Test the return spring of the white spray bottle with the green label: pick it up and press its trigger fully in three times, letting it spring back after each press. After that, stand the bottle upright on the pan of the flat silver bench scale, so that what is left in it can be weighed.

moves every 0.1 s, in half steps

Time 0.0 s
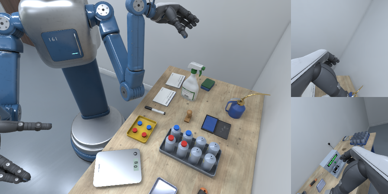C546 R410628320588547500492515401136t521485675i530648677m506649678r482650673l460647646e309682403 L551591460577551461455500411136t521515675i530352677m506351678r482350673l460353646e477669436

R497498503 L497498503
L503512500500498500500t500497501i500503501m500504500r500504500l500503501
L510532496503492500500t500493501i500507501m500507500r500507500l500505503
L516558494504488499500t500490501i500510501m500510500r500510500l500507504
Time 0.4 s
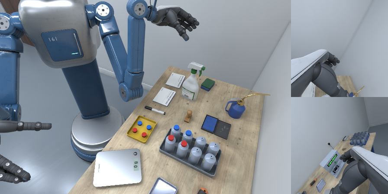C546 R410628320588547500492515401136t521485675i530648677m506649678r482650673l460647646e309682403 L552594460578551463457501410136t521512676i530355678m506355678r482354673l460356647e475673438

L519580497506486497500t500489500i500510500m500511500r500511500l500506503e451590571
L517600501504486499500t500490500i500510500m500511500r500511500l501506503e442600588
L512610508504488499500t500495501i500502500m500501500r500506500l500505502e432598597
L508612515504490499500t500482501i500509501m500505500r500505500l500505502e423590600
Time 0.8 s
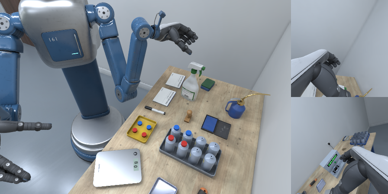C546 R410628320588547500492515401136t521485675i530648677m506649678r482650673l460647646e309682403 L556615460581551473466505406113t522500677i530366678m506365678r482367673l461365652e465691454

L503616519t500497500i500501500m500502500r500502500l500498499e419582604
L500610521501496499500t500497500i500502500m500502500r500502500l500498499e420568603
L499604523t500486500i500509500m500507500l500501501e438560613
R499498501 L496596522t500504499i500500499m500501500l500504502e463552629
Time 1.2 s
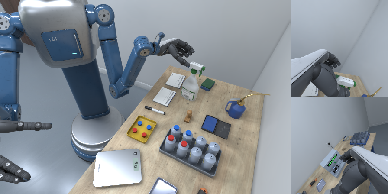C546 R410628320588547500492515401136t521485675i530648677m506649678r482650673l460647646e309682403 L557637464583550475468506405092t522486678i530375679m506371678r482369673l460365652e450706477

L495594524499502499500t500506499m500501500e460544626
L496592525499504499500e455534623
L493590525497506500500i500498500e464526630
L490584525497508500500e463516629
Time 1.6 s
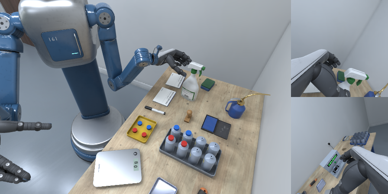C546 R410628320588547500492515401136t521485675i530648677m506649678r482650673l460647646e309682403 L556654468583548473466505406106t521497677i530370678m506370678r482369673l460367653e442714504

L490584525496510498500e452510620
L490580525496510498500e466502632
L489576526494512497500e471492635
L489568526494514497500e476484631
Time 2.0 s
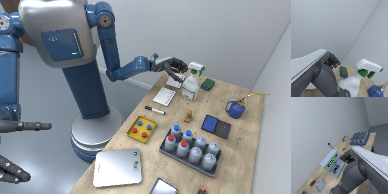C546 R410628320588547500492515401136t521485675i530648677m506649678r482650673l460647646e309682403 L554672472582545464458503409106t521497677i530370678m506370678r482369673l460367653e434714532

L489564524493514498500e483478624
L489548518496512498500e499474612
L491536514496510498500e506474589
L492522510497508500500e507484556
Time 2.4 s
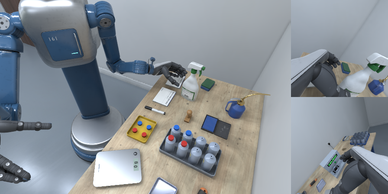C546 R410628320588547500492515401136t521485675i530648677m506649678r482650673l460647646e309682403 L553682475579542456451500413106t521497677i530370678m506370678r482369673l460367653e431709555

Le507494523
hold
hold
hold
L499498501
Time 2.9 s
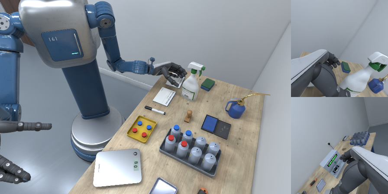C546 R410628320588547500492515401136t521485675i530648677m506649678r482650673l460647646e309682403 L552683475579542455450500413106t521497677i530370678m506370678r482369673l460367653e432708558

hold
L497496503
hold
hold
hold
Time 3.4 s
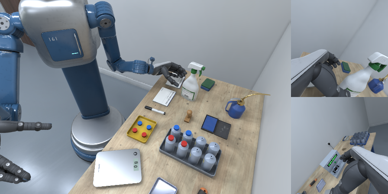C546 R410628320588547500492515401136t521485675i530648677m506649678r482650673l460647646e309682403 L552682475579542455450500413106t521497677i530370678m506370678r482369673l460367653e432708558

L509506486500508500500t500497500i500503500m500502500r500502500l500502501e536490524
L524514470500516500500t500495500i500505500m500505500r500505500l500504502e576478550
L542520457500524500500t500495500i500505500r500505500e613466567
L550522451500524500500t500495500i500505500m500505500r500505500l501504501e608470550
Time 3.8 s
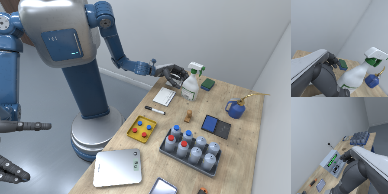C546 R410628320588547500492515401136t521485675i530648677m506649678r482650673l460647646e309682403 L555684471576542450445500417099t522494677i530373678m506373678r482372673l461370654e444705566

L546516455500520500500t500495500i500505500m500505500r500505500l500505501e569490510
L537510463500512500500t500495500i500505500m500505500r500505500l500503500e535504482
L525506474t500495500i500505500m500505500r500505500l499499499
L518500481t500495500i500505500m500505500r500505500l499496498
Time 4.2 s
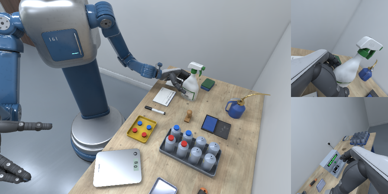C546 R410628320588547500492515401136t521485675i530648677m506649678r482650673l460647646e309682403 L565688461569542441435500424086t522488677i530380678m506380678r482379673l462381657e453704566

L509500492t500496500i500505500m500505500r500505500l499495498
Lt500495500i500505500m500505500r500505500l499495498
Lt500496500i500505500m500505500r500505500l499490497
Lt500496500i500505500m500505500r500505500
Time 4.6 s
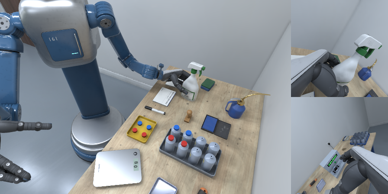C546 R410628320588547500492515401136t521485675i530648677m506649678r482650673l460647646e309682403 L566689460569542441435500424075t522482677i530386678m506386678r483385673l462380657e455704565

Lt500496500i500505500m500505500r500505500
Lt500496500i500505500m500505500r500505500
Lt500496500i500505500m500505500r500505500l499496499
Lt500496500i500505500m500505500r500505500
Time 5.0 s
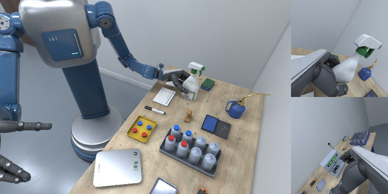C546 R410628320588547500492515401136t521485675i530648677m506649678r482650673l460647646e309682403 L566689460569542441435500424064t522477677i530392678m506392678r483391673l462375656e455704565

Lt500496500i500505500m500505500r500505500
Ri499500500m500495500 Li500505500m500505500r500505500
Ri496500500m500466495r500478502l501493503 Lt500496500i500505500m500505500r500505500
Ri494500500m501428470r501439488l503462509 Li500505500m499500500r500505500
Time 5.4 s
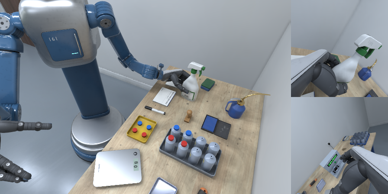C546 R410628320588547500492515401136t521485675i529648677m506639678r482645673l460645647e309682403 L566689460569542441435500424055t522474677i530398678m506397678r483397673l461372655e455704565

Ri493500499m502426443r503412448l509419487 Lt500496500i500499500m500499500r500505500
Rm503453439r503433425l509417448 Lt500498500i500501500m500502500r499500500
Rm502482462r502471437l506450435 Lt500497499m500502499r500501500
Rm501496487r501497470l501490455 Li500504499m500503499
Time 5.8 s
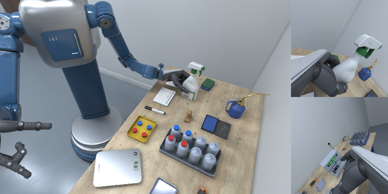C546 R410628320588547500492515401099t521484675i522644678m508565617r485557611l469556617e309682403 L566689460569542441435500424054t522473677i530398678m506397678r482398673l461372655e455704565

Rm500498492l500502482 Lt500497499
Rr501500497l501501494
Rl501500497 Lt500484498i500508499m500505499r500503499
Rr500500499l501500498 Lt502470494i500515497m500509498r500504499l500501500
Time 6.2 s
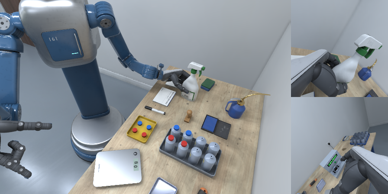C546 R410628320588547500492515401097t521484675i522643678m508562605r486557594l470555586e309682403 L566689460569542441435500424052t522472676i530400678m506399678r482399673l461372655e455704565

Lt503461490i499520495m500511497r500506499l500502501
L497496503500500500500i499520495l500502501
Li499521495m501512497l500503501
Ll500502500
Lr501506498l500499500
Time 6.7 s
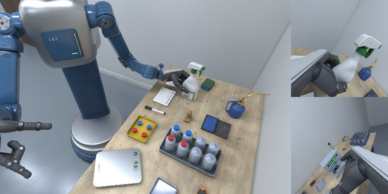C546 R410628320588547500492515401097t521484675i522643678m508562605r486557594l470555585e309682403 L566689460569542441435500424050t522471676i530400678m506399678r482399673l462378656e455704565

hold
hold
hold
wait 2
Rt500502501i500499500 L496472501
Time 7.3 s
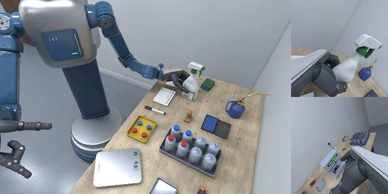C546 R410628320588547500492515401097t521484675i522643678m508562605r486557594l470555585e309682403 L566689460569542441435500424050t522471676i530400678m506399678r483400673l461376656e455704565

Rt500506501i500496500 L494446497e526502481
Rt500509501i500493500 L488416484e543506464
Rt500511501i500494499 L480402472e552510444
Rt500511501 L468398453e555516418
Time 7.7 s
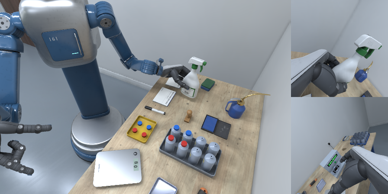C546 R410628320588547500492515401084t521493677i522633679m508562605r486557594l470555585e309682403 L564676457569543442436500424050t521471676i530400678m506399678r483400672l461376656e461705559

Ri500495499 L460402436e558516398
Rt499504498i499493499 L453416419e553516381
Rt500506499i500497499 L449426411500502500500e547514376
Rt500509500i500496500 L443438408500510500500e535508390
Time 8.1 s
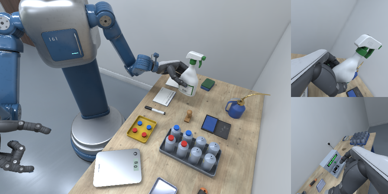C546 R410628320588548500492515401072t521501677i521626678m508562605r486557594l470555585e309682403 L557662445570543442436500423050t521471676i530400678m506399678r483400672l461376656e470708538

Rt500505500i500497500 L440448408499516499500e527502408
Rt500501500i500498500 L439458407497522500500e521500422
Rt500506500i500492500m500500499r500500499l500501498 L436462407497524500500e516498426
Rt500501500i500499500m501500500r500501500l500500499 L435468405499524501500e509500427
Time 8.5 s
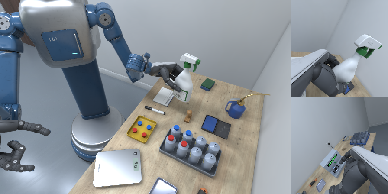C546 R410628320588547500492515401064t521508677i522623678m508562605r486557594l470555585e309682403 L544653424562543435428500431050t521471676i530400678m506399678r483400672l461376656e475708521

Rt500503500i500497500 L432474405500524500500e500498429
Rt500499500i500503500m500500501r500500501 L431480403500524500500e496498433
L426482405497524500500e493498436
L426486408497522500500e489498437
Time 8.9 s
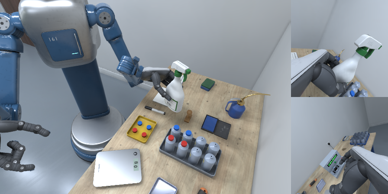C546 R410628320588548500492515401061t521510677i522622678m509562606r486557594l470555584e309682403 L531650404552544427419500442050t521471676i530400678m506399678r483400672l461376656e474708507

L425488409499522501500e484498438
L423492410499522501500e480496442
L421494410499522501500e480498445
L418500413499522501500e477498451
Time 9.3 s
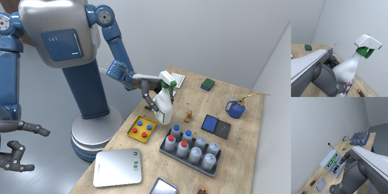C546 R410628320588547500492515401061t521510677i522622678m509562606r486557594l470555584e309682403 L518649388544544421413500451050t521471676i530400678m506399678r483400672l461376656e470707495

R500496506499500499500 L417500416499522501500e477496454
R515496516497498494500 L414502418499522501500e492492459
R534498531493498490500 L414504421499522501500e516486461
R557500548491496484500e510528529 L413508425500522500500e513488464
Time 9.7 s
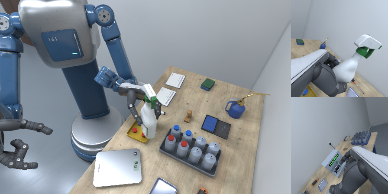C546 R413628322590545500493513401061t521510677i522622678m509562606r486557594l470555584e311684405 L499651369531544416406499465050t521471676i530400678m506399678r483400672l461376656e468705487

R572500558487496480500e500530535 L413510428499524501500e500490465
R581502562484494474500e491532541 L405512429499524501500e503488468
R582504563480492469500e496538549 L404512436499524501500e513484469
R574506551482492468500e498536548 L408514446500522500500e503490473
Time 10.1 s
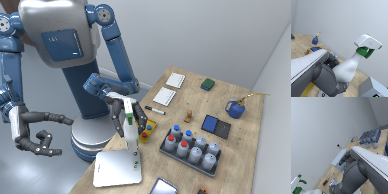C546 R430627334595530500499503400062t521510677i522622678m509562606r486557594l470555584e310691412 L480655354519544412402499479050t521471676i530400678m506399678r483400672l461376656e469703480

R561506540483494470500e490528536 L416514455499520501500e490496480
R544504525486494472500e492518527 L426512467499518501500e504492483
R529504514488496478500 L439508477499516501500t504462489r500505499e523486484
R518504508492496483500 L455504487501512501500e523488487
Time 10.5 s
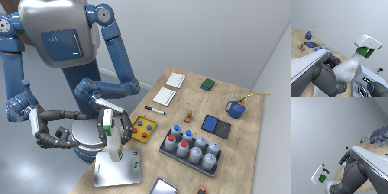C546 R440628339599514502503492400062t521510677i522622678m509562606r486557594l470555584e309695418 L465659346509544411401499490050t521471676i530400678m506399678r483400672l461376656e469702477

R513502505494498487500 L469502493501508501500e509494492
R506498503 L482498498499506501500
hold
L497494503500502500500
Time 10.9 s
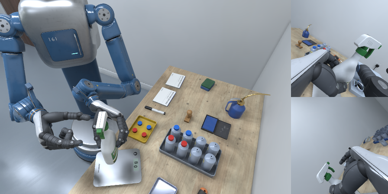C546 R442628339600509503503489401062t521510677i522622678m509562606r486557594l470555584e310697421 L461660345505544410400499493050t522471676i529400678m506399678r482399673l461376656e470701476

L498492504
hold
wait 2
R498496504
R497494506 L500494503
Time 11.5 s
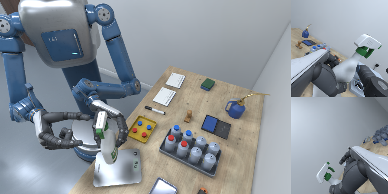C546 R442628339600508502503490401062t521510677i522622678m509562606r486557594l470555584e310697421 L461660345505545411400499494050t522471676i529400678m506399678r482399673l461376656e470701476

hold
R498496504
hold
hold
R520498501t500503500i500496500e504488480
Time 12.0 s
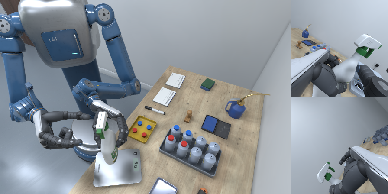C546 R442628340600508502503490401062t521510677i522622678m509562606r486557594l470555584e310697421 L461660345505545411400499494050t522471676i529400678m506399678r482399673l461376656e471701476

R541500500t500505500i500495500e509480468
R558502498t500505500i500495500e513472458
R561504498501500501500t500505500i500496500e523476466
R555502501t500504500e527478470
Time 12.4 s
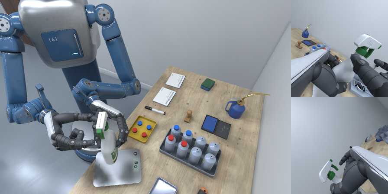C546 R452629339600508503504490401054t522515677i522617678m509562606r486557594l470555584e312693415 L461660345505545411400499494050t522471676i529400678m506399678r482399673l461376656e470701476

R547502504t500507500i500492500m500500498r500500498e522480474
R535502503500502500500t499500500i500499500m500499500r500500499e518486481
R525500504t500502500i500497500
R511498503t500499500i500503500m500500501r500500501
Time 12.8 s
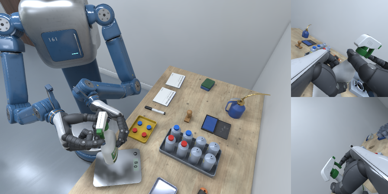C546 R460630339600508502503490401048t521518677i522613678m509561606r486557593l470555584e316690412 L461660345505545411400499494050t522471676i529400678m506399678r482399673l461376656e470701476

R503496503
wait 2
Rt500502500i500498500
Rt500506500i500495500
hold
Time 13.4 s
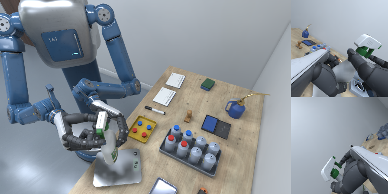C546 R461629339600509502503490401044t522522677i522611678m509562606r486557594l470555584e317690412 L461660345505545411400499494050t522471676i529400678m506399678r482399673l461376656e471701476

Rt500505500i500495500
Rt500504500i500495500
Rt500504500i500495500
Rt500504500i500495500
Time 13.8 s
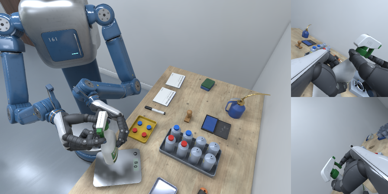C546 R461629339600509502503490401037t522526677i522607678m509562606r486557594l470555584e317690412 L461660345505545411400499494050t522471676i529400678m506399678r482399673l461376656e471701476

Rt500505500i499500500
Rt499500500i499500500
Rt500514498i501486498m500500498r500500498l501501499
Rt502527494i504471494m500499495r500500496l501501496
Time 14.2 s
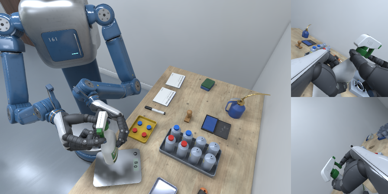C546 R461629339600509502503490401032t521529677i521604678m509562604r486557593l470556584e317690412 L461660345505545411400499494050t522471676i529400678m506399678r482399673l461376656e471701476

Rt503538489i505461489r500500496
Rm500500495r500500496l501501496
Rt501537488i504468489m500500495r500500496l501501497
Rt501536489r500500496l501501497
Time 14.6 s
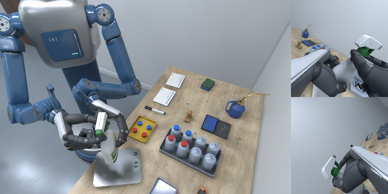C546 R461630339600509502503491400022t523536676i521596677m509561597r486557587l470557579e317691412 L461660345505545411400499494050t522471676i530400678m506399678r482399672l461376656e471701476

Rm500500496r500501496l500501497
Rm500500496r500501496l500501497
hold
Rt500519496i503483496m500500499r500500499
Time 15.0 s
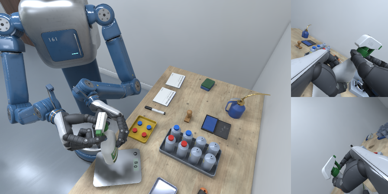C546 R461630339600509502503491400021t523536676i521596677m509561593r486558583l470558575e317691412 L461660345505545411400499494050t522471676i530400678m506399678r482399672l461376656e471701476

Rt500499500i500499500m500500503r500499502l500499502
Ri500501500m500500503
Rr500500502
Rt501504499i501497499
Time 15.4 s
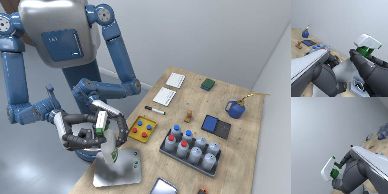C546 R461629339600509502503490401032t522529677i520603678m509561596r487557586l469557577e317690412 L461660345505545411400499494050t522471676i530400678m506399678r482399673l461376656e471701476

Rt501504499
Rt501501499i501498499
Rt500496500i501504500m500500505r500500503l500500502
Rt500492500i501509500m500500507l501498504
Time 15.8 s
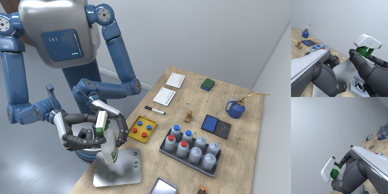C546 R461629339600509502503490401035t522527676i521605677m509561597r487557586l469557578e317690412 L461660345505545411400499494050t522471676i530400678m506399678r482399673l461376656e471701476

Rt500492500i501510500m500501507l501498504
Rt499495500i500507500m500501505r499500503l501498504
Ri500501500r499500503l500500503
Rt500501500
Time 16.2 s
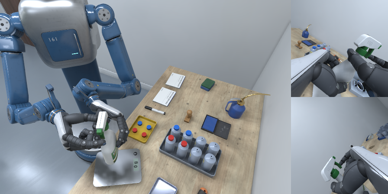C546 R461629339600509502503490401047t521520676i522614677m509562605r486557591l470555583e317690412 L461660345505545411400499494050t522471676i529400678m506399678r482399673l461376656e471701476

Rt500501500r500500503l500501502
hold
hold
Rt500504500i500497500
Rt500505500i500495500
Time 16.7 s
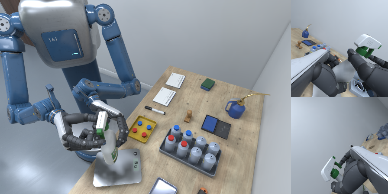C546 R461629339600509502503490401046t521521676i522613677m509562605r486557594l470556585e317690412 L461660345505545411400499494050t522471676i529400678m506399678r482399673l461376656e471701476

hold
Rt500504500i500496500
Rt500504500i500496500
hold
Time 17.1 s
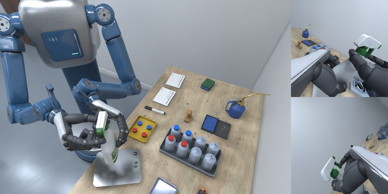C546 R461629339600509502503490401037t521527676i522607678m509562605r486557594l470556585e317690412 L461660345505545411400499494050t522471676i529400678m506399678r482399673l461376656e471701476

Rt500504500i500497500
Rt500506500i500495500l500500499
Rt501520496i502481497m500500496r500501497l500500497
Rt503533492i504467492r500500496l501500496
Rt503537490i504464490m500500495r500500496l501501496
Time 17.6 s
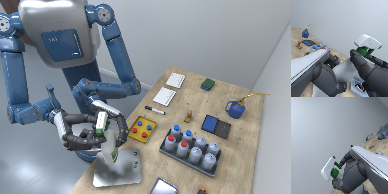C546 R461630339600509502503490401030t522531676i522602677m509562603r486557592l469556583e317690412 L461660345505545411400499494050t522471676i530400678m506399678r482399673l461376656e471701476

Rt502537489i504467490m500500495r500500496l501501496
Rt501537489r500500496l501501496
Rm500500496r500501496
Rm500500496r500501496l500501497
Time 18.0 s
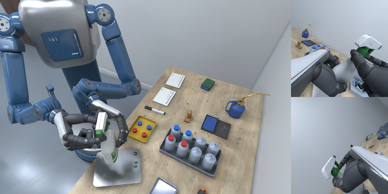C546 R461630339600509502503491400022t523536676i521596677m509562597r486557586l470557577e317691412 L461660345505545411400499494050t522471676i530400678m506399678r482399672l461376656e471701476

Rt501527492i504476493m500500497r500500498
Rt500509498i501492498m500500501r500500501l500500501
Rt500499500i500499500m500500503
Ri500501500r500500502
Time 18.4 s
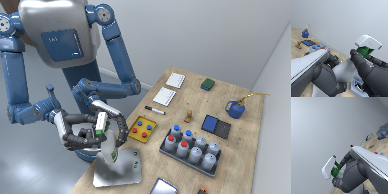C546 R461630339600509502503491400026t522533676i521599677m509562596r486557586l470557577e317690412 L461660345505545411400499494050t522471676i530400678m506399678r482399672l461376656e471701476

Rt500501500
Rt501504499i501496499
Rt501503499i501497499
Rt501498499i501501499m500500503r500500502l500499502
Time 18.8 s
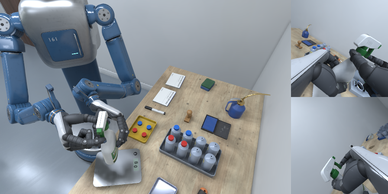C546 R461629339600509502503490401034t522528677i520604678m509562597r486557587l470557578e317690412 L461660345505545411400499494050t522471676i530400678m506399678r482399673l461376656e471701476

Rt500494499i501506500m500500505r500500503l501498504
Rt500492500i501509501m500500506
Ri501509501m500500505r499500503l501499503
Rt500497500i500504500r499500503l500500503
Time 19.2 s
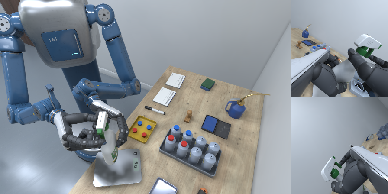C546 R461629339600509502503490401045t522521676i522613678m509562603r486557590l470555582e317690412 L461660345505545411400499494050t522471676i529400678m506399678r482399673l461376656e471701476

Ri500499500m500500502
Rr500500503l500500502
hold
Rt500500501
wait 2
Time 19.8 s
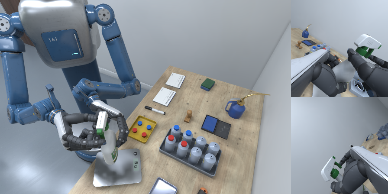C546 R461629339600509502503490401045t522520677i522612678m509562605r486557594l470555585e317690412 L461660345505545411400499494050t522471676i529400678m506399678r482399673l461376656e471701476

Rt500504500i500497500
Rt500506500i500495500
hold
Rt500505500i500495500
Rt500504500i500495500
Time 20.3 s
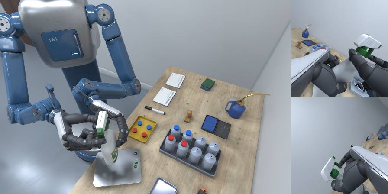C546 R461629339600509502503490401037t522526677i522607678m509562605r486557594l470555585e317690412 L461660345505545411400499494050t522471676i529400678m506399678r482399673l461376656e471701476

Rt500504500i500495500
Rt500501500i500499500
Rt500514497i501486497m500500498r500500498l500501498
Rt502529493i503472493m500499495r500500496l501500496
Rt503539489i505462489r500500496l501501496
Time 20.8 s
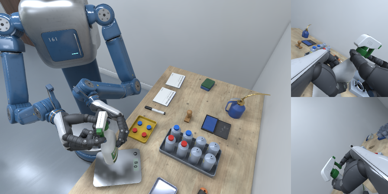C546 R461630339600509502503490401028t522531676i521600677m509562603r486557592l470556583e317690412 L461660345505544411400499494050t522471676i530400678m506399678r482399673l461376656e471701476

Rm500500495r500500496l501501496
Rt501536489i504469490m500500495r500500496l501501496
Rr500501496
Rm500500496r500501496l500501497
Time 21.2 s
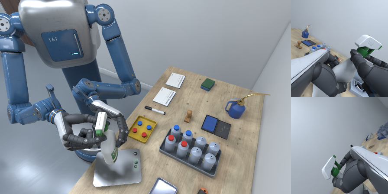C546 R461630339600509502503491400021t523536676i521595676m509561597r486557587l470557578e317691412 L461660345505545411400499494050t522471676i530400678m506399678r482399672l461376656e471701476

Ri505469490m500500496r500501496l500501497
Rt500527493i504477494m500500497l500500498
Rt500509498i501492498m500500501r500500501l501499501
Rt500499500i500500499m500500503
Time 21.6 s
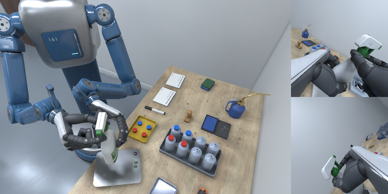C546 R461630339600509502503491400022t523536676i521596677m510561593r486558583l470557575e317691412 L461660345505545411400499494050t522471676i530400678m506399678r482399672l461376656e471701476

Ri500501500r500500503
Rt500501500r500500501l500500501
Rt501504499i501496499
Rt501503499i501496499
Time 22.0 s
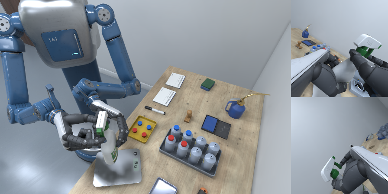C546 R461629339600509502503490401033t522528677i520603678m510561596r487558586l470557578e317690412 L461660345505545411400499494050t522471676i530400678m506399678r482399673l461376656e471701476

Rt501498499i501501499m500500503r500500502l501500502
Rt500494499i501507500m500500506r500500503l500500502
Rt500490500i501512501m499500507r499500506l500500504
Ri501513501m499501506r499500503
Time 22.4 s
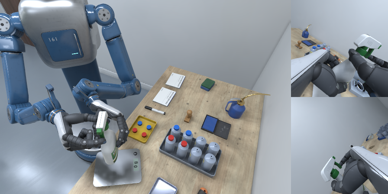C546 R461629339600509502503490401042t522523676i521610677m509561601r486557589l469556580e317690412 L461660345505545411400499494050t522471676i530400678m506399678r482399673l461376656e471701476

Rt499496501i500505501r499500503
R494496503i500499500m500501502r500500503l500500502
R474494502
R450492502m500500501
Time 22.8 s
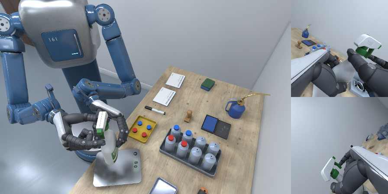C546 R460629339600509502503490401049t521518677i522615678m509562605r486557593l469556583e316690412 L461660345505545411400499494050t522471676i530400678m506399678r482399673l461376656e470701476

R428492501l501499501
R415492499l501499501 L497496503
R412492499e411484492 L499512496
R412490499 L499532487
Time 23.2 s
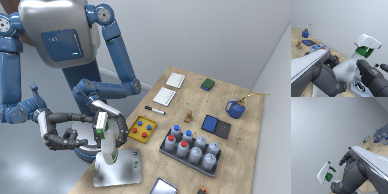C546 R444628338600509502502490400048t521518677i522614678m509562605r486557594l470556584e302690412 L461661345505545411400499494050t522471676i530400678m506399678r482399673l461376656e471701476

R412488499 L499556484499502501500
R415492499 L499566487e503512530
R422492501 L500566494497502500500e507510531
R435492503 L499552499e506506524
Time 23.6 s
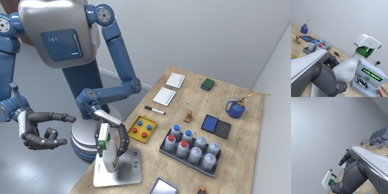C546 R427627338600509502502490400048t521518677i522614678m509562605r486557594l470555584e285687413 L461673341504544410400498495050t522471676i529400678m506399678r482399673l461376656e471703482

R450492502 L497540503
R465494500 L498524504
R482496501 L501510504
L501500504
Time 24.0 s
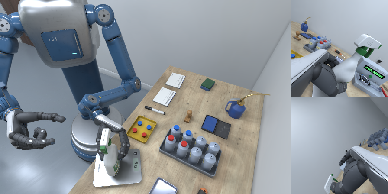C546 R419626338600509502503490401048t521518677i522614678m509562605r486557594l470555584e276684414 L461680341504543410400498495050t522471676i529400678m506399678r482399673l461376656e471704485

hold
R501498504
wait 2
L498494504
L497500503499500499500
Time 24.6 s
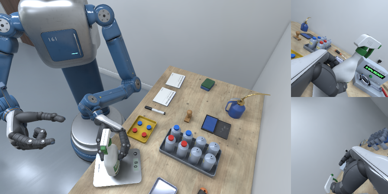C546 R419626338600508502503490401048t521518677i522614678m509562605r486557594l470555584e276684414 L461680341504544410400498495050t522471676i529400678m506399678r482399673l461376656e471704485

L496504504497502497500
L497508506497502497500
L500506506
L501506504
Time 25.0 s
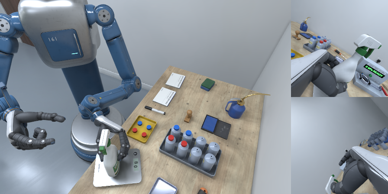C546 R419626338600508502503490401048t521518677i522614678m509562605r486557594l470555584e276684414 L460682341503543410400500496050t522471676i529400678m506399678r482399673l461376656e471705487

L500506503
L500508503
L498508504
L500508506e503500497
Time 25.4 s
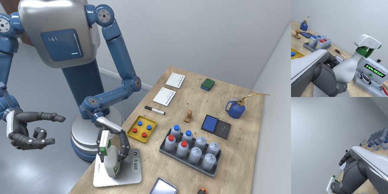C546 R419626338600508502503490401048t521518677i522614678m509562605r486557594l470555584e276684414 L460684341503542409400500496050t522471676i530400678m506399678r482399673l461376656e471705488

L500494503e500498494
hold
hold
hold
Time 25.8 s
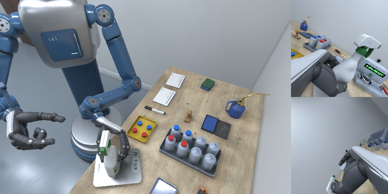C546 R420626338600508502503490401048t521518677i522614678m509562605r486557594l470555584e276684414 L460684341503543410400500496050t522471676i530400678m506399678r482400673l461376656e471705488

hold
Li499522494m499512496r501505499
L500498503t502472493i500516496m499509497r501504499
Lt501490498i500506499m500503499r500501500l500499500
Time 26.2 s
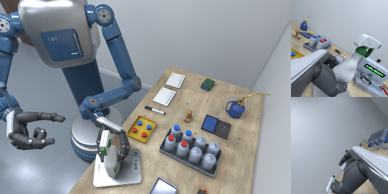C546 R419626338600508502503490401048t521518677i522614678m509562605r486557594l470555584e276684414 L460684341503542409400500496050t522471676i529400678m505399678r483399673l461376656e471705488

L500498503500498500500t500501500i500499500m501500500r500499500
Lm501499500
L500498503500500500500i500498500m501499500r500499500l500499500
Lt501499500m500498500r500499500l500499500
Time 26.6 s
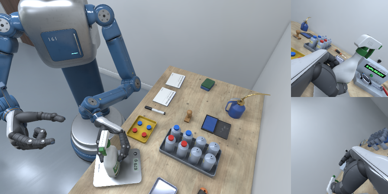C546 R419626338600508502503490401048t521518677i522614678m509562605r486557594l470555584e276684414 L460684341504542410400500496055t521474677i529398678m506398678r483398673l461375655e470705488

Lt501501500i500497500m500497500r500497500l500497499
Lt500505500i500493500m500493500r500493500l500493497
Lt500509500i500490500m500491500r500490500l500489496
Lt500510500i500489500m500490500r500489500l499488495
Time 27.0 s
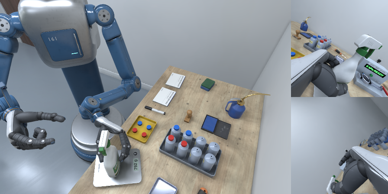C546 R419626338600508502503490401048t521518677i522614678m509562605r486557594l470555584e276684414 L460684341504542410400500496062t522476677i530393678m506393678r483393673l461370654e470705488

Lt500510500i500489500m500490500r500489500l499489495
Li500492500m500492500r500491500l499493497
Lt500503500
hold
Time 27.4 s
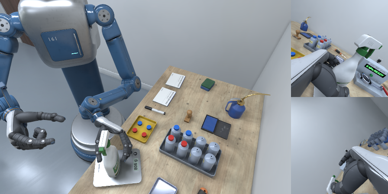C546 R419626338600508502503490401048t521518677i522614678m509562605r486557594l470555584e276684414 L460684341504542410400500496086t522487677i530381678m506381678r482380673l460357648e470705488

L500498506l501501501
L499496520l501502501
L498492537l501503501
L499488555l500502501
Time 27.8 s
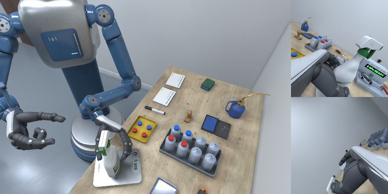C546 R419626338600508502503490401048t521518677i522614678m509562605r486557594l470555584e276684414 L460684344504543410400500496086t522487677i530380678m506380678r482379673l461360650e470706491

L498482569e512506543
L496478582l499499500e518506549
L496472588e517504552
L496466588l500501501e513504550
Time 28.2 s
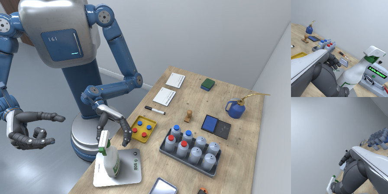C546 R419626338600508502503490401048t521518677i522614678m509562605r486557594l470555584e276684414 L459680360504542410400500496086t522487677i530380678m506380678r482379673l461362651e473707501

L496460585l500502501e511502544
L497458573e508500533
L499462561l500502501e507500523
L498468545l500502501e505498512
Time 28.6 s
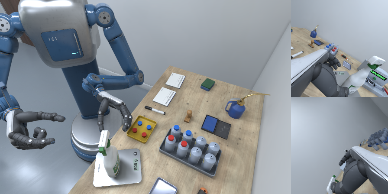C546 R419626338600508502503490401048t521518677i522614678m509562605r486557594l470555584e276684414 L459672375504542410400500496086t522487677i530380678m506380678r482379673l461364652e475707509

L499476531l500502501
L498484515l500502501
Ll500502501
Ll500503501
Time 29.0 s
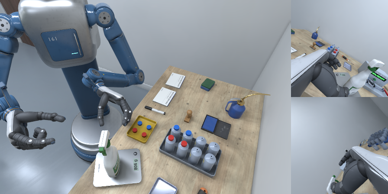C546 R420626338600508502503490401048t521518677i522614678m509562605r486557594l470555584e276684414 L459669379504543410400500496086t522487677i530380678m506380678r482379673l461366652e476707510

L500498503
Ll500502501
Ll500502501
Ll500503501
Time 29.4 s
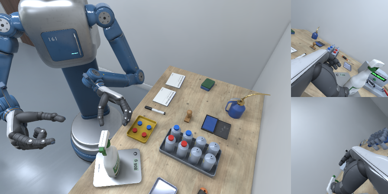C546 R420626338600508502503490401048t521518677i522614678m509562605r486557594l470555584e276684414 L459669379504542410400500496086t522488677i530380678m506380678r482379673l461369654e476707511

hold
Ll500502501
Ll500502501
Ll500503501
Ll500503500
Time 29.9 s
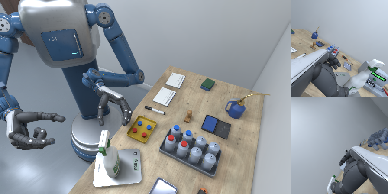C546 R419626338600509502503490401048t521518677i522614678m509562605r486557594l470555584e276684414 L459669379504542410400500496086t522487677i530380678m506380678r482379673l461374655e476707511

hold
hold
Ll499496498
Ll499496498
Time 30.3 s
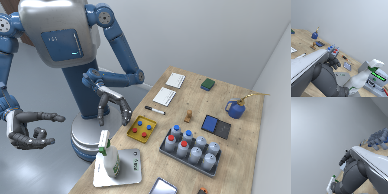C546 R419626338600509502503490401048t521518677i522614678m509562605r486557594l470555584e276684414 L459669379504542410400500496086t522487677i530380678m506380678r482379673l462381657e476707511

hold
Ll499495498
Ll499495498
done
